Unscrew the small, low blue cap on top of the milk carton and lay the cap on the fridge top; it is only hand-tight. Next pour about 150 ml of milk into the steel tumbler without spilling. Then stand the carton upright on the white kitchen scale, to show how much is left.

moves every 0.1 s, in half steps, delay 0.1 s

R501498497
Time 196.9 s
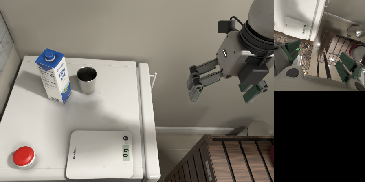C553 R554587320500600500600500506112

R489506504500502500500
R470518517499504498500
R449532527497498504500
R433544536495488516500
R424548541496480525500
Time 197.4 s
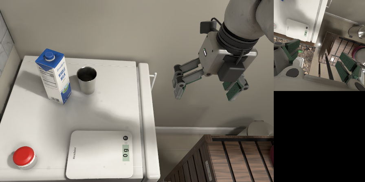C553 R546592325498600498600502507112

R422548544496474534500
R421548542499470539500
R423546543504468544500
R426544540509468545500
R429542540516468544500
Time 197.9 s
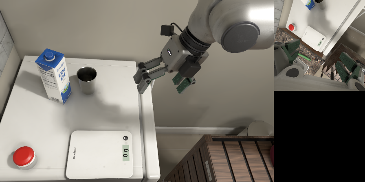C553 R524607337467594493589533532112

R430540539520470544500
R431540537525472544500
R434538537531474542500
R434540537537474541500
R432540538540478539500
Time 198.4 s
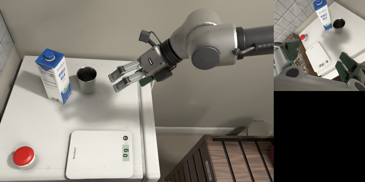C553 R504619348436577498559550563112

R432540538541482536500
R432540538545486534500
R431542541548490533500
R429542540550492532500
R426544544552498528500
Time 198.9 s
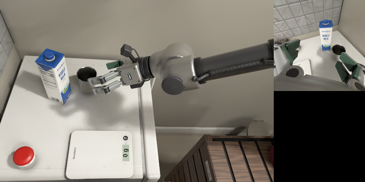C553 R484631359415551513533533588112

R426540540549502525500
R427536534542504522500
R440528527533504518500
R453518518524504514500
R471508510515502510500
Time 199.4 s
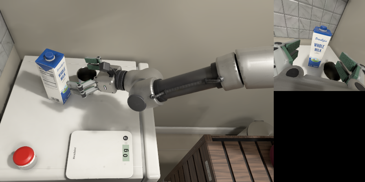C553 R465642370408527529531503595112

hold
hold
hold
R501496497
hold
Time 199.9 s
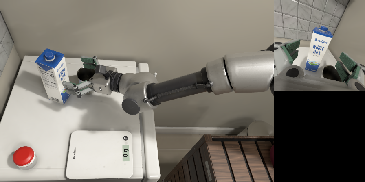C553 R462643370408523531531500595112

R496498500501500502470
R472500507
R446502514
R432502518
R432502518
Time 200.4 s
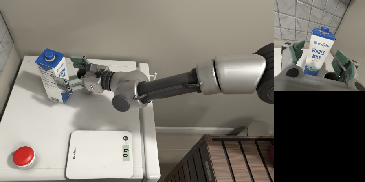C553 R454644373407522531532500595083

R444500515
R462498510
R483496503
R497494499
hold
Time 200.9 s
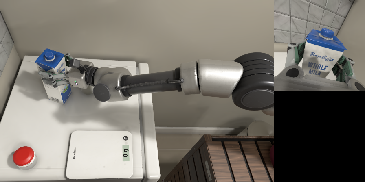C553 R442645376407522531531500595082

hold
hold
hold
R503494498
hold
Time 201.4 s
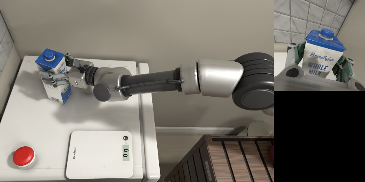C553 R442645376407522531531500595082

R503494498
hold
hold
R503496498500500500479
hold
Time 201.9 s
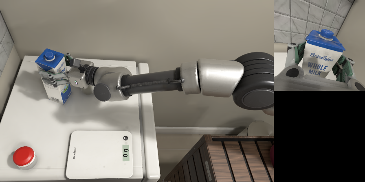C553 R443644376407522531531500595082

hold
hold
hold
hold
hold
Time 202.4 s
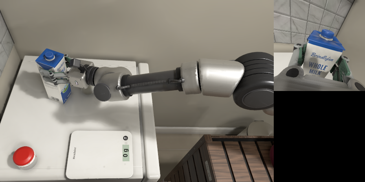C553 R443644376407522531531500595065

hold
hold
hold
R502494499
R502492499
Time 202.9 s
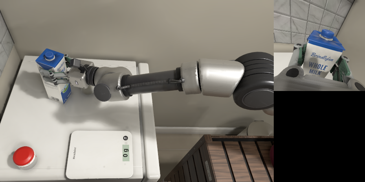C553 R443644376407522531531500595065

R502486499
R502480499
R503474498
R503470498
R503474498
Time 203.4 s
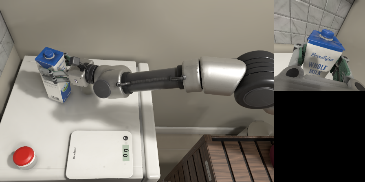C553 R443642376408523531531500595065

hold
hold
hold
R515492487
R530490476
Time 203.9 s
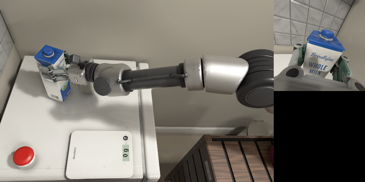C553 R443640376407522531531500595065

R542490465
R549490456
R555492443
R560492436
R564492434
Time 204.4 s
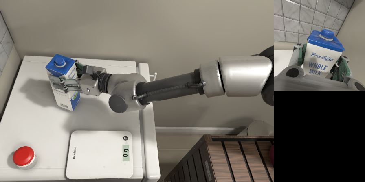C553 R455640365407522531531500595065

R569492443
R579492465
R588494489
R590494513
R586494527
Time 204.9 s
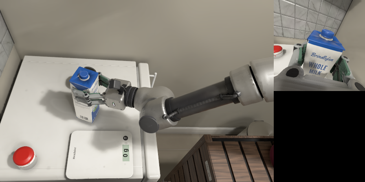C553 R476640356407523530531500595065

R579494531
R573494528
R559502524501500502500
R545510518
R527516512500500500500
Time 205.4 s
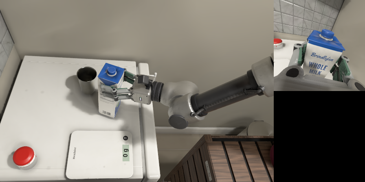C553 R495641363407522530531500595065

R514514504
R506506499
R503498498
hold
hold
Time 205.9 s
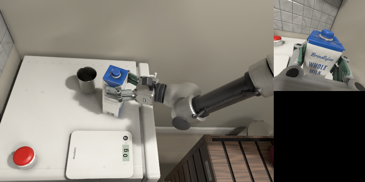C553 R497644364407522530531500595065

R502498499502500499530
hold
hold
hold
hold
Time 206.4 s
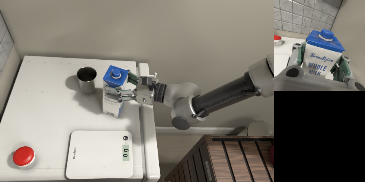C553 R497644364407523530531500595077

R503498496
hold
hold
hold
hold
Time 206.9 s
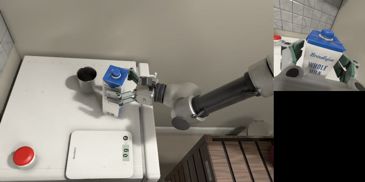C553 R497645364407523530531500595095

R502484499495496491500
R502474499491494480500
R503468498489492472500
R503470496488488466500
R503468498487488461500
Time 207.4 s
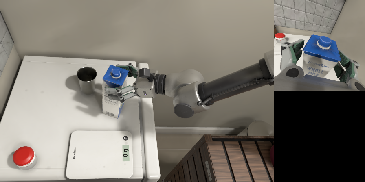C553 R497640364411539523526502597095

R505470497488488459500
R504472495490488458500
R505476497493488458500
R505476497494488457500
R504476495494488457500
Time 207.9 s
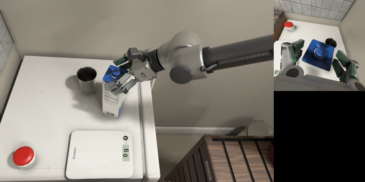C553 R498633364431571509516503599095

R503476498496488456500
R503478498496490456500
R503476498494498457500
R504478495491508459500
R504482495484534468500
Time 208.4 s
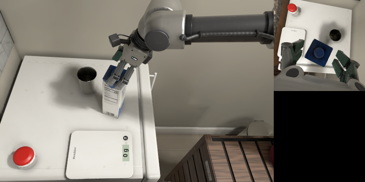C553 R499627364464593501511503599095

R503488496479562480500
R503490496479576484500
R503492498480580486500
R502492499482582489500
R502490499485584490500
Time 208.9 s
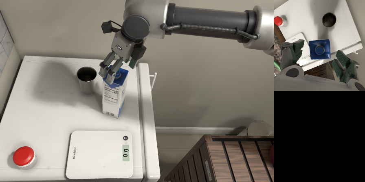C553 R499624364481598499568514572095

R503490496485584490500
R503492496488584491500
R503492498489584492500
R503492498491584492500
R502490499492584493500
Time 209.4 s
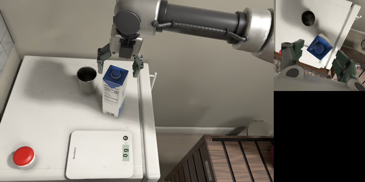C553 R499622364489599499599511499095

R501490497492584493500
R503490498494586494500
R503490498496586493500
R503490496496586493500
R502490499497584495500
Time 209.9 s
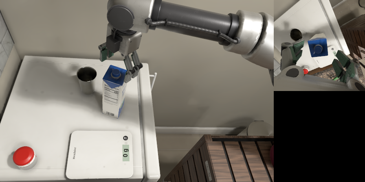C553 R499620364495600499567503426095

R503488498498578497500
R503488498500572496500
R503490496500558496500
R503492496499540498500
R503494498499522498500
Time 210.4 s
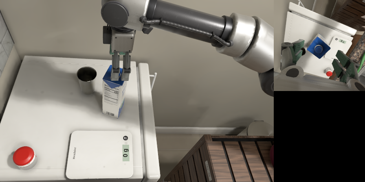C553 R499618364499600500508500400095

hold
hold
hold
R496510497501498502460
R491526496501498502460
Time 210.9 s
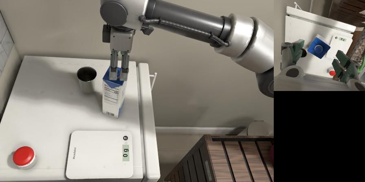C553 R499618364500600500502500400095

R494532497502498499460
R499528498
R503514498501500502460
R503502498501500502483
hold
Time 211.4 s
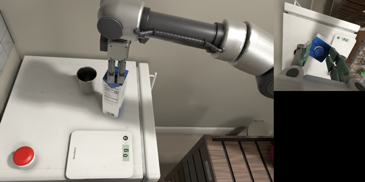C553 R498626364500600501503501400055

hold
hold
hold
R503496498500500500469
hold
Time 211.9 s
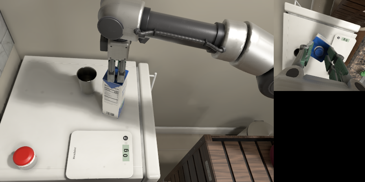C553 R498626364500600501503501400043

hold
hold
hold
hold
R503510496
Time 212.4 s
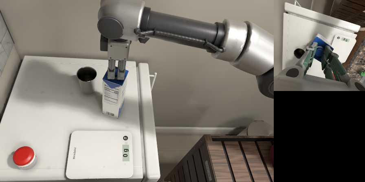C553 R498626364500600501503501400024

R503524496
R501534497
R501542497
R501544497499494498500
R503544496498486497500
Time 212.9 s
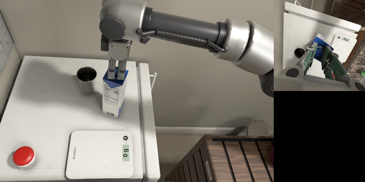C553 R498626364498600501504501400024

R501544497500464496500
R501544497500442496500
R501544497500434496500
R501544497500432496500
R501544497502432495500
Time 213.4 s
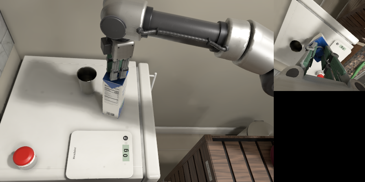C553 R498626364498600500544501410024

R501544497502438495500
R501544497502460495500
hold
hold
hold
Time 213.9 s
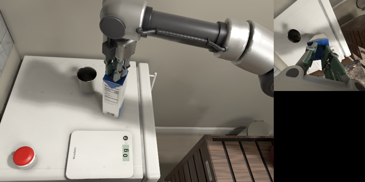C553 R498626364498600500573502431024

R501534497501456497500
R501526497501412497500
R503520496503396496500
R503514496503394496500
R501510497503394496500
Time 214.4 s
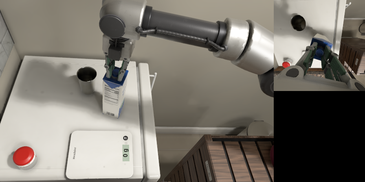C553 R498626364499600500599501486024

R501508497503394498500
R503506496502394499500
R503506496502394499500
R503506496503394498500
R503506496503394501500
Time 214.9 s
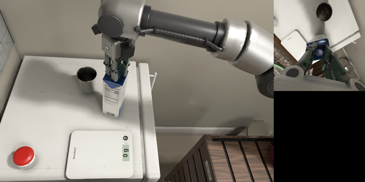C553 R498625364500600499566501575024

R502506499503396501500
R502506499503396501500
R501506497503394501500
R501506497503394501500
R501506497503394501500
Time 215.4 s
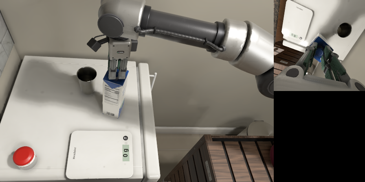C553 R498625364500600500474500597024

R501506497503394501500
R501506497501394502500
R501506497501394502500
R501506497501394502500
R501506497500394500500
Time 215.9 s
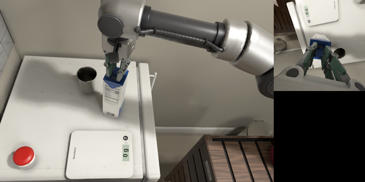C553 R498625364500600500405500532024

R501506497500394500500
R501506497501396502500
R501504497500396500500
R501502497500394500500
R501498497500394500500
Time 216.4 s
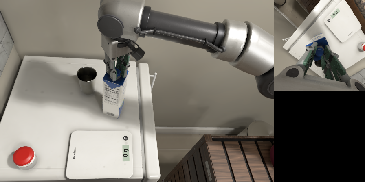C553 R498625364500600501421500439024

R503494498500402500500
R503490498500438500500
R503484498
R501474497
R501468497500500500500
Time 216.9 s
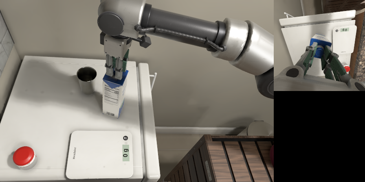C553 R498623364500600500467500406024

R503476498
hold
hold
hold
R507496521501522502500
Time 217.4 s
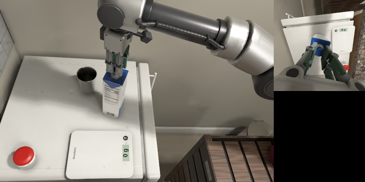C553 R498620364500600500467500406024

R512496546500544504500
R517496559498560505500
R519496563500572504500
R518496564501582506500
R517498562499588507500
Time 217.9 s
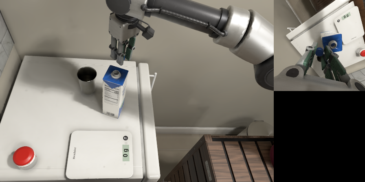C553 R501620378497600501425498434024

R516502557498588508500
R516512553497588506500
R513524548496590505500
R512534541495590503500
R511544531496590500500
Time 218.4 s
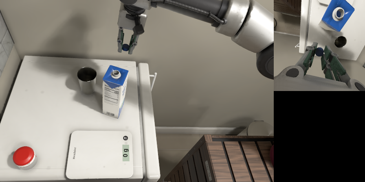C553 R505624393493600502401493513024

R508552523496590500500
R507560517495588498500
R508564514493588499500
R505572513496590500500
R506580515496586500500
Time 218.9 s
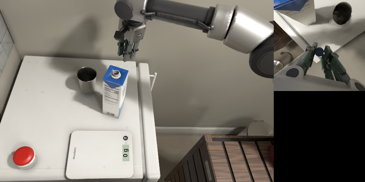C553 R506641399496600502445496583024

R508590518497566499500
R509596520499544498500
R506598515499522498500
R505590509
R505576504500502500500
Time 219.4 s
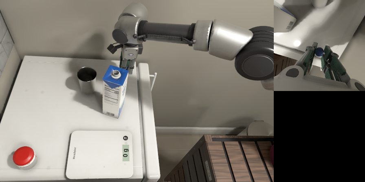C553 R507668404498600501487499599024

R503560501499500498500
R502542499
R502528499
R502512499500500500500
hold
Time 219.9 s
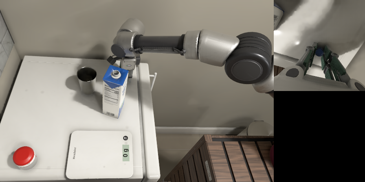C553 R508682405499600500487500599024

hold
hold
hold
R503496496500500500518
hold
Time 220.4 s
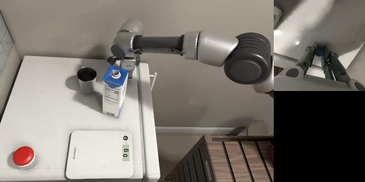C553 R508682405499600500487500599024

hold
R502496499
hold
hold
hold
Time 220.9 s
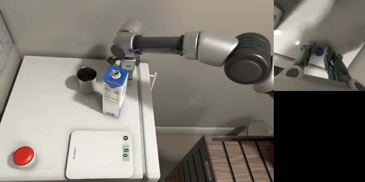C553 R508682405500600500487500599042

hold
R504470495501500502540
R508442489504502507540
R516426471505506518540
R526428453507510528534
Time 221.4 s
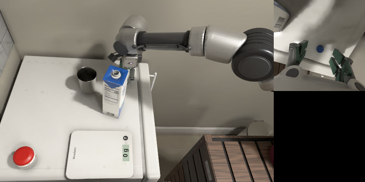C553 R509675403495600502488498599091

R536440441509510536500
R539454434509510541500
R538466437507512542500
R536472441506512543500
R534474446505510541500
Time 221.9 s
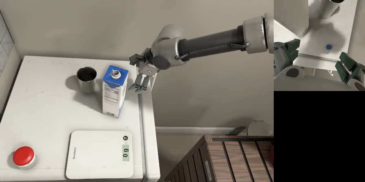C553 R517662387461591512501488599112

R532474447505508541500
R531476448504508544500
R530474447504508544500
R530472447503506542500
R530472444501504543500
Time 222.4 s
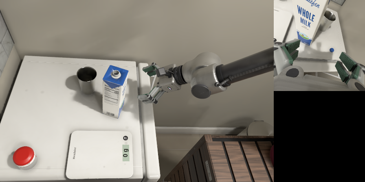C553 R525656373430569520515487598112

R531474441501502543500
R527474441501502543500
R505482444500500544500
R480492449500498544500
R455506473500500541500
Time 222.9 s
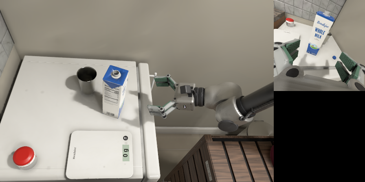C553 R530650359409536523522493597112

R442516498501502538500
R445518508499502531500
R457514506499502523500
R476508502
hold
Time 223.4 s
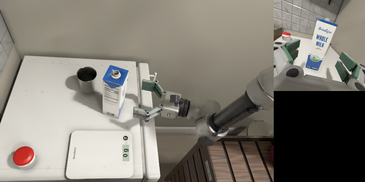C553 R518654359404510525525499597112

hold
hold
hold
hold
R473498506501504502470
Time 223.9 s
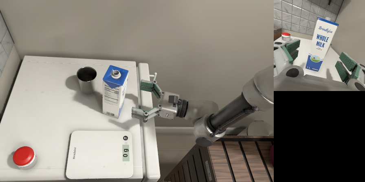C553 R517654359404509525525499597112

R445502513499506503500
R431504516500504500500
R430502519500502500500
R443502516
R459502509
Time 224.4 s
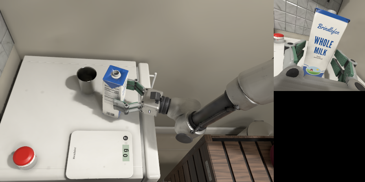C553 R501656363404508528528500596081

R481498504
hold
hold
hold
R501496497500502500480
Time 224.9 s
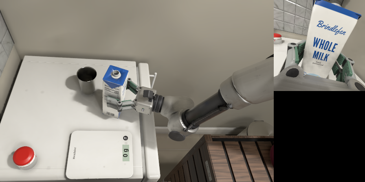C553 R497656364404508528528500596082

hold
R502496499500500500500
hold
hold
hold
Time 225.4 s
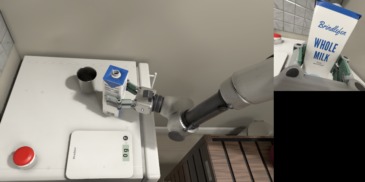C553 R497656364404508528528500596066

hold
R503496498500500500495
hold
hold
hold
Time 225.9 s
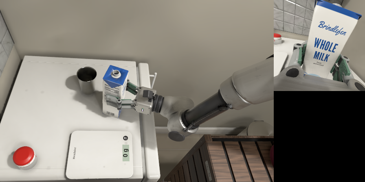C553 R497656364404508528528500596066

hold
hold
R502494499
R502492499
R503486498
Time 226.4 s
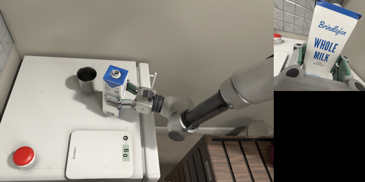C553 R497656364404509528528500596066

R503480498
R501474497
R501476497
R501478497
hold
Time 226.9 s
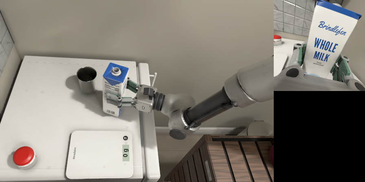C553 R497653364404509528528500596065

hold
hold
R491482496
R478470494
R466460492
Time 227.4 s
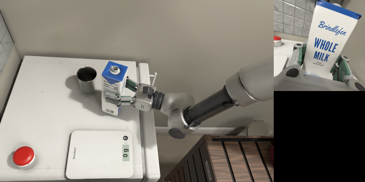C553 R495651364404509528528500596065

R455456489501502502500
R444454481501508502500
R437458474501516502500
R437472478495524503500
R444486490486526508500
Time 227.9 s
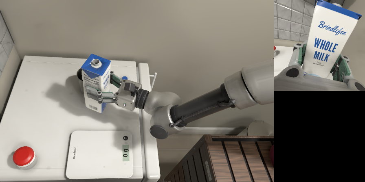C553 R480641360407508537537500593066

R455494505479524512500
R462496519476520514500
R466498526474514515500
R469500527472512516500
R472508520471508518500
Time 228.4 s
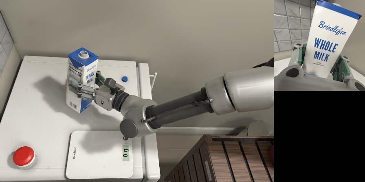C553 R468642365415508552552525582066

R474514515472504520500
R476520511473502517500
R477518508473500517500
R480514505476500518500
R484514504480500514500
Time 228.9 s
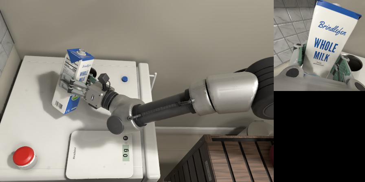C553 R460648369415507553548553570066

R489508501485500511500
R494504501489500509500
R497498499
hold
hold
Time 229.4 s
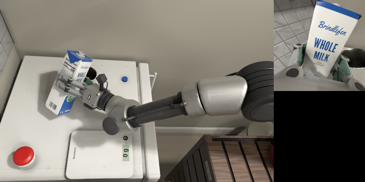C553 R457651369415507552544564563066

R502494499499500503500
hold
hold
R503492496
R503492496498500501500
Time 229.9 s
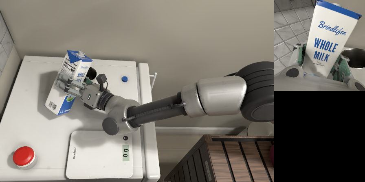C553 R457651370415506552544564563066

hold
hold
hold
hold
hold
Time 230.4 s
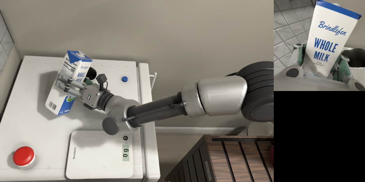C553 R457651369415507552544564563066

hold
hold
R497500490487500510500
R491510480474500519500
R489516476471500521500
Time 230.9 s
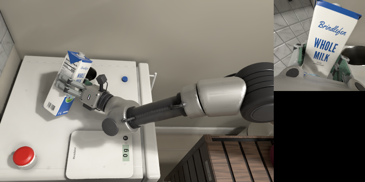C553 R456652368415507552541570558066

R491516480472500520500
R493518483471500521500
R493516483471498521500
R494502485471498521500
R495484487471500521500
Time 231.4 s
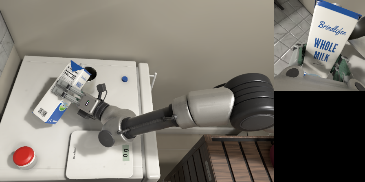C553 R453658364413504550525590536066

R496472489471500521500
R497472490474500519500
R499478494484500512500
hold
hold
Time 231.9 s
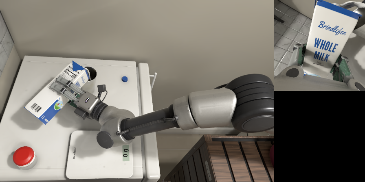C553 R452654362413502549511598515066

R503494498499500503500
R503492498
R502492499498500501500
hold
hold
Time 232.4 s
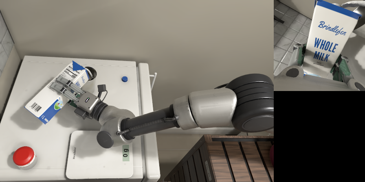C553 R452654362413502549510598515066

R503492496497500504500
hold
hold
hold
R502492499
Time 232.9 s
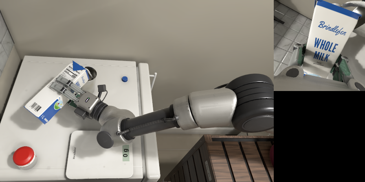C553 R452654362413501549509599514066

R502492499498500501500
hold
R503492498499500503500
hold
R501492497498500501500
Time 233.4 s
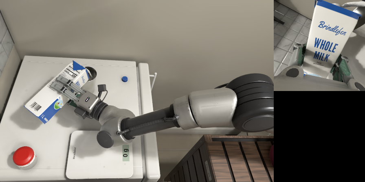C553 R452654362413501549509599513066

R501492497497500502500
hold
R503492498
hold
R502492499499500503500
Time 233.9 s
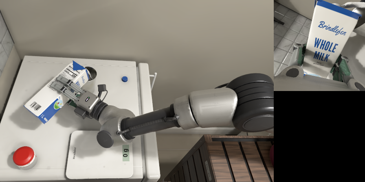C553 R452653362413502549509599512066

hold
hold
R503492496
R503492496498500501500
hold
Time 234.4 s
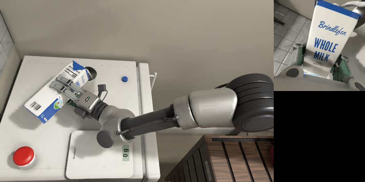C553 R452653361413501549508599512066

R502492499497500504500
hold
hold
hold
hold
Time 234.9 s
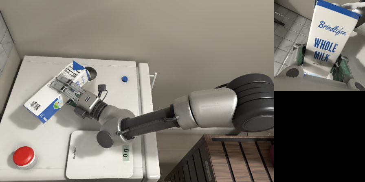C553 R452653362413501549507599510066

hold
hold
hold
hold
hold
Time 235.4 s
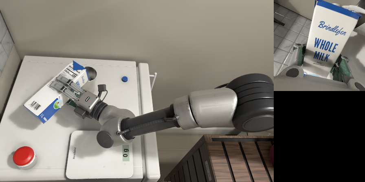C553 R452653362413501549507599511066

hold
hold
hold
hold
hold
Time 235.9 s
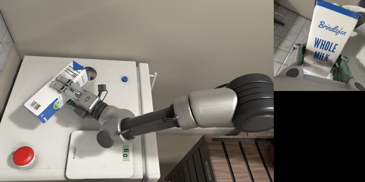C553 R452653362413501549507599511066

hold
hold
hold
hold
hold
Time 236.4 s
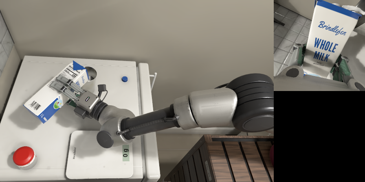C553 R452653362413501549507599511066

hold
hold
hold
hold
R503494498502500499500
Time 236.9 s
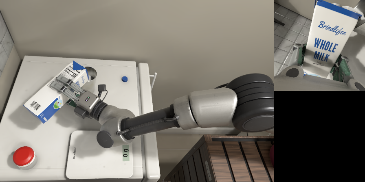C553 R452653362413501549507599511066

R504502500512500493500
R505510502520500486500
R505514504525500484500
R506510506525500484500
R508506507525500484500
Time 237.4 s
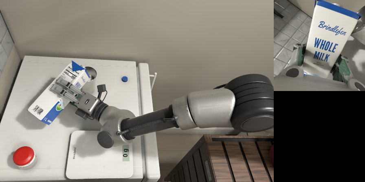C553 R452657363413503550519595527066

R509496508525500484500
R510482510525500484500
R511472512523500484500
R512470514524500486500
R513472515526500485500
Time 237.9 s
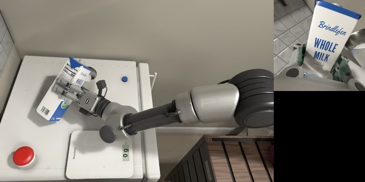C553 R455655366414506551534581549066

R513474515525500484500
R512476514523500484500
R508484507514500492500
hold
hold
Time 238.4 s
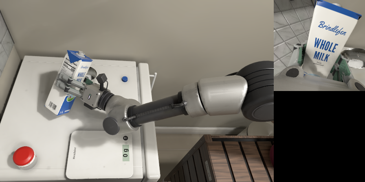C553 R457651369415507551543564563066

hold
hold
hold
hold
hold
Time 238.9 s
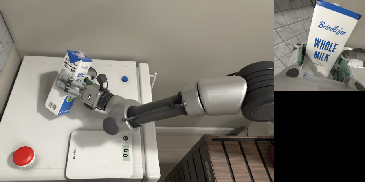C553 R457651369415507552543565563066

hold
hold
hold
hold
hold
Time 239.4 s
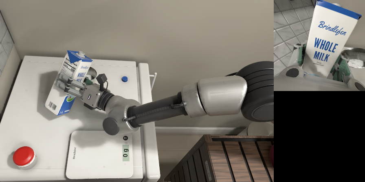C553 R457651369415507552543565563066

hold
hold
hold
hold
hold
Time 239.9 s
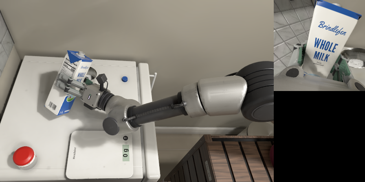C553 R457651369415507552543565563066

hold
hold
hold
hold
hold
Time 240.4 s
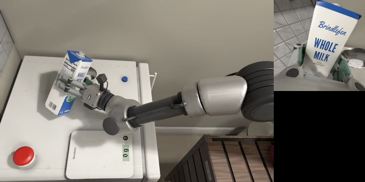C553 R457651369415507552543565563066

hold
hold
hold
hold
hold
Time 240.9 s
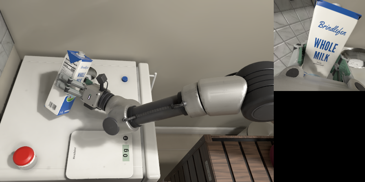C553 R457651369415507552543565563066

hold
hold
hold
hold
hold
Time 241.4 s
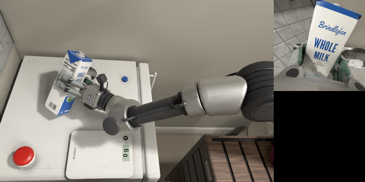C553 R457651369415507552543565563066

hold
hold
hold
hold
hold
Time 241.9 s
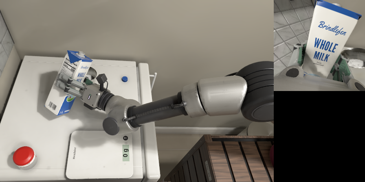C553 R457651369415507552543565563066

hold
hold
hold
hold
hold
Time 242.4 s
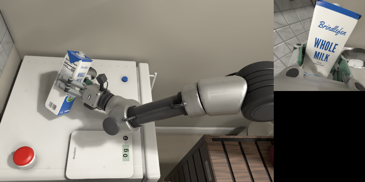C553 R457651369415507552543565563066

hold
hold
hold
hold
hold
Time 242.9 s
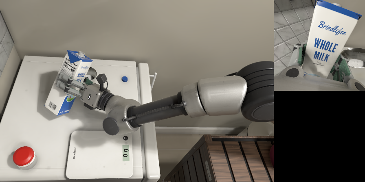C553 R457651369415507552543565563066

hold
hold
hold
hold
hold
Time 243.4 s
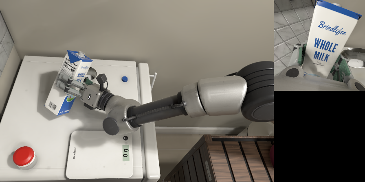C553 R457651369415507552543565563066

hold
hold
hold
hold
hold
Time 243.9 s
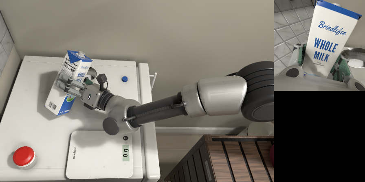C553 R457651369415507552543565563066

hold
hold
hold
hold
hold
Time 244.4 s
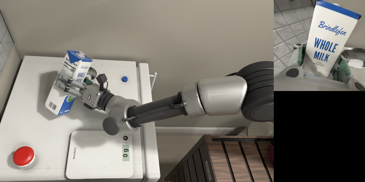C553 R457651369415507552543565563066

hold
hold
hold
hold
hold
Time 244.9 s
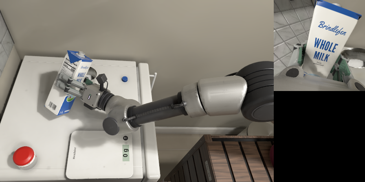C553 R457651369415507552543565563066

hold
hold
hold
hold
hold
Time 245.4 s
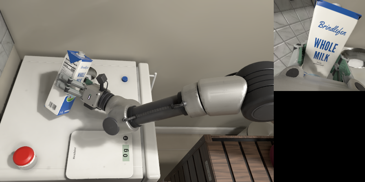C553 R457651369415507552543565563066

hold
hold
hold
hold
hold
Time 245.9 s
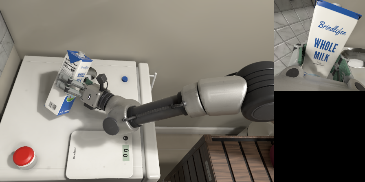C553 R457651369415507552543565563066

hold
hold
hold
hold
hold
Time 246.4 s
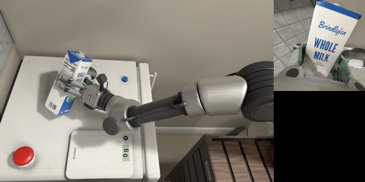C553 R457651369415507552543565563066

hold
hold
hold
hold
hold
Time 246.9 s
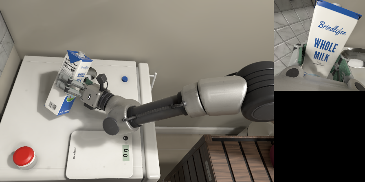C553 R457651369415507552543565563066

hold
hold
hold
hold
hold
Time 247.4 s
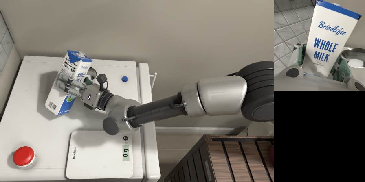C553 R457651369415507552543565563066

hold
hold
hold
hold
hold
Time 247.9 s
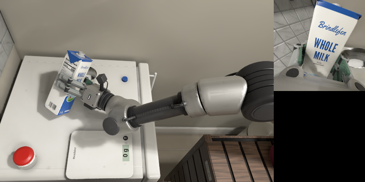C553 R457651369415507552543565563066

hold
hold
hold
hold
hold
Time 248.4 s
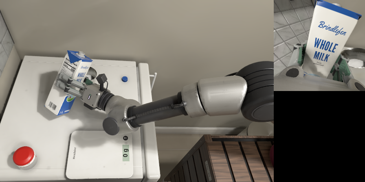C553 R457651369415507552543565563066

hold
hold
hold
hold
hold
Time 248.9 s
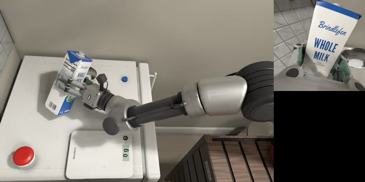C553 R457651369415507552543565563066

hold
hold
hold
R505490493505500497500
R509486488512500493500
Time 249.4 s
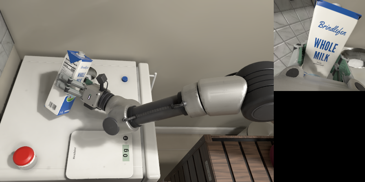C553 R457651369415507552543564563066

R513482481517500490500
R514482476520500486500
R516480471523500484500
R519478469527500483500
R522480462530498483500
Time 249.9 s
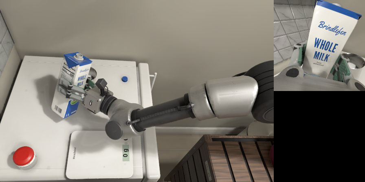C553 R461648363416508553551544574066

R528480452529492486500
R535484436524484489500
R543486421520476491500
R546492414518470495500
R547494412514466497500
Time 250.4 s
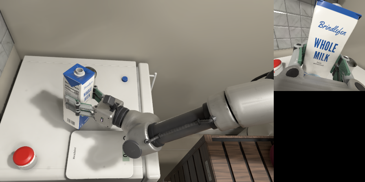C553 R470645347410508542543518588066

R547496412514466497500
R547494412514468497500
R545496417512468498500
R542500424512470498500
R532512443511478499500
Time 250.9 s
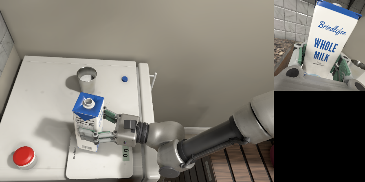C553 R482645324401508514515505599066

R521524460506486499500
R511528478503492501500
R507522492
R503510498
hold
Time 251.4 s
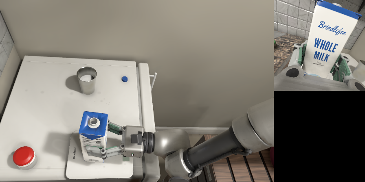C553 R485652317400508505505501600066

hold
R503498498500500500500
hold
hold
hold
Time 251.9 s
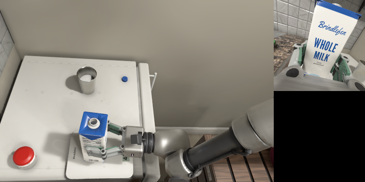C553 R485652317400508505505500600065

hold
hold
hold
hold
hold
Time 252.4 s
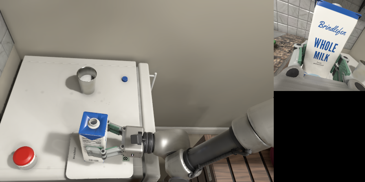C553 R485652317400508505505500600065

hold
hold
R502500499501500497529
hold
R504500500
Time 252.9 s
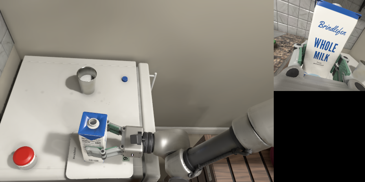C553 R485652317400509505505500600066

hold
hold
hold
hold
hold
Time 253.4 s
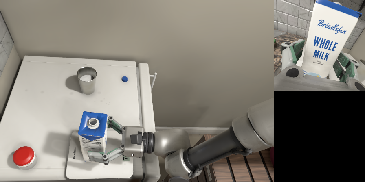C553 R485652317401509505505500600095

hold
hold
hold
R524492498500500500517
R546488497
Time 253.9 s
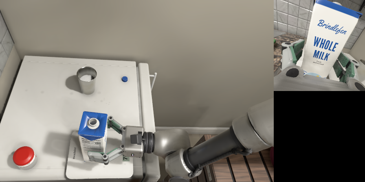C553 R486652317401509505505500600095

R564484496
R573480495
R579470494
R579464494
R570462495
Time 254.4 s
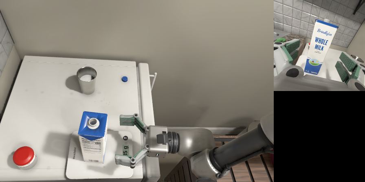C553 R505647316401509505505500600112

R560464496
R546468497
R535476496
R519486496
hold
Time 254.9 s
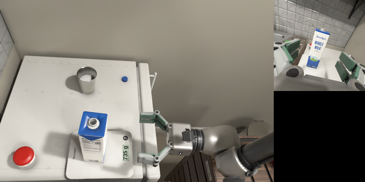C553 R518640315401509505505500600112

hold
hold
hold
hold
hold
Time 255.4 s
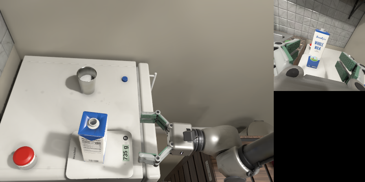C553 R518640315401509505505500600112

hold
hold
hold
hold
hold
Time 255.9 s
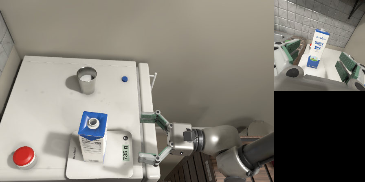C553 R518640315401509505505500600112

hold
hold
hold
hold
hold
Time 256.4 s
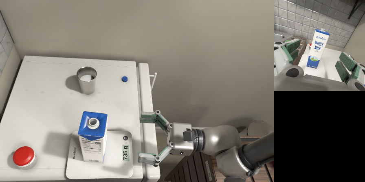C553 R518640315401509505505500600112

hold
hold
hold
hold
hold
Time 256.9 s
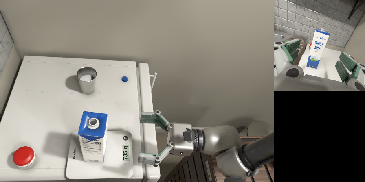C553 R518640315401509505505500600112

hold
hold
hold
hold
hold
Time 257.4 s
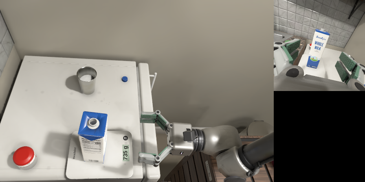C553 R518640315401509505505500600112

hold
hold
hold
hold
hold
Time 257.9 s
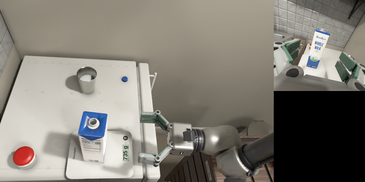C553 R518640315401509505505500600112

hold
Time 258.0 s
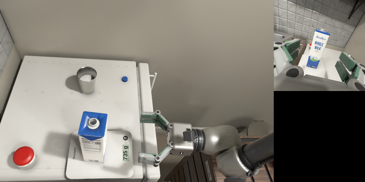C553 R518640315401509505505500600112

hold
hold
hold
hold
hold
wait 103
done
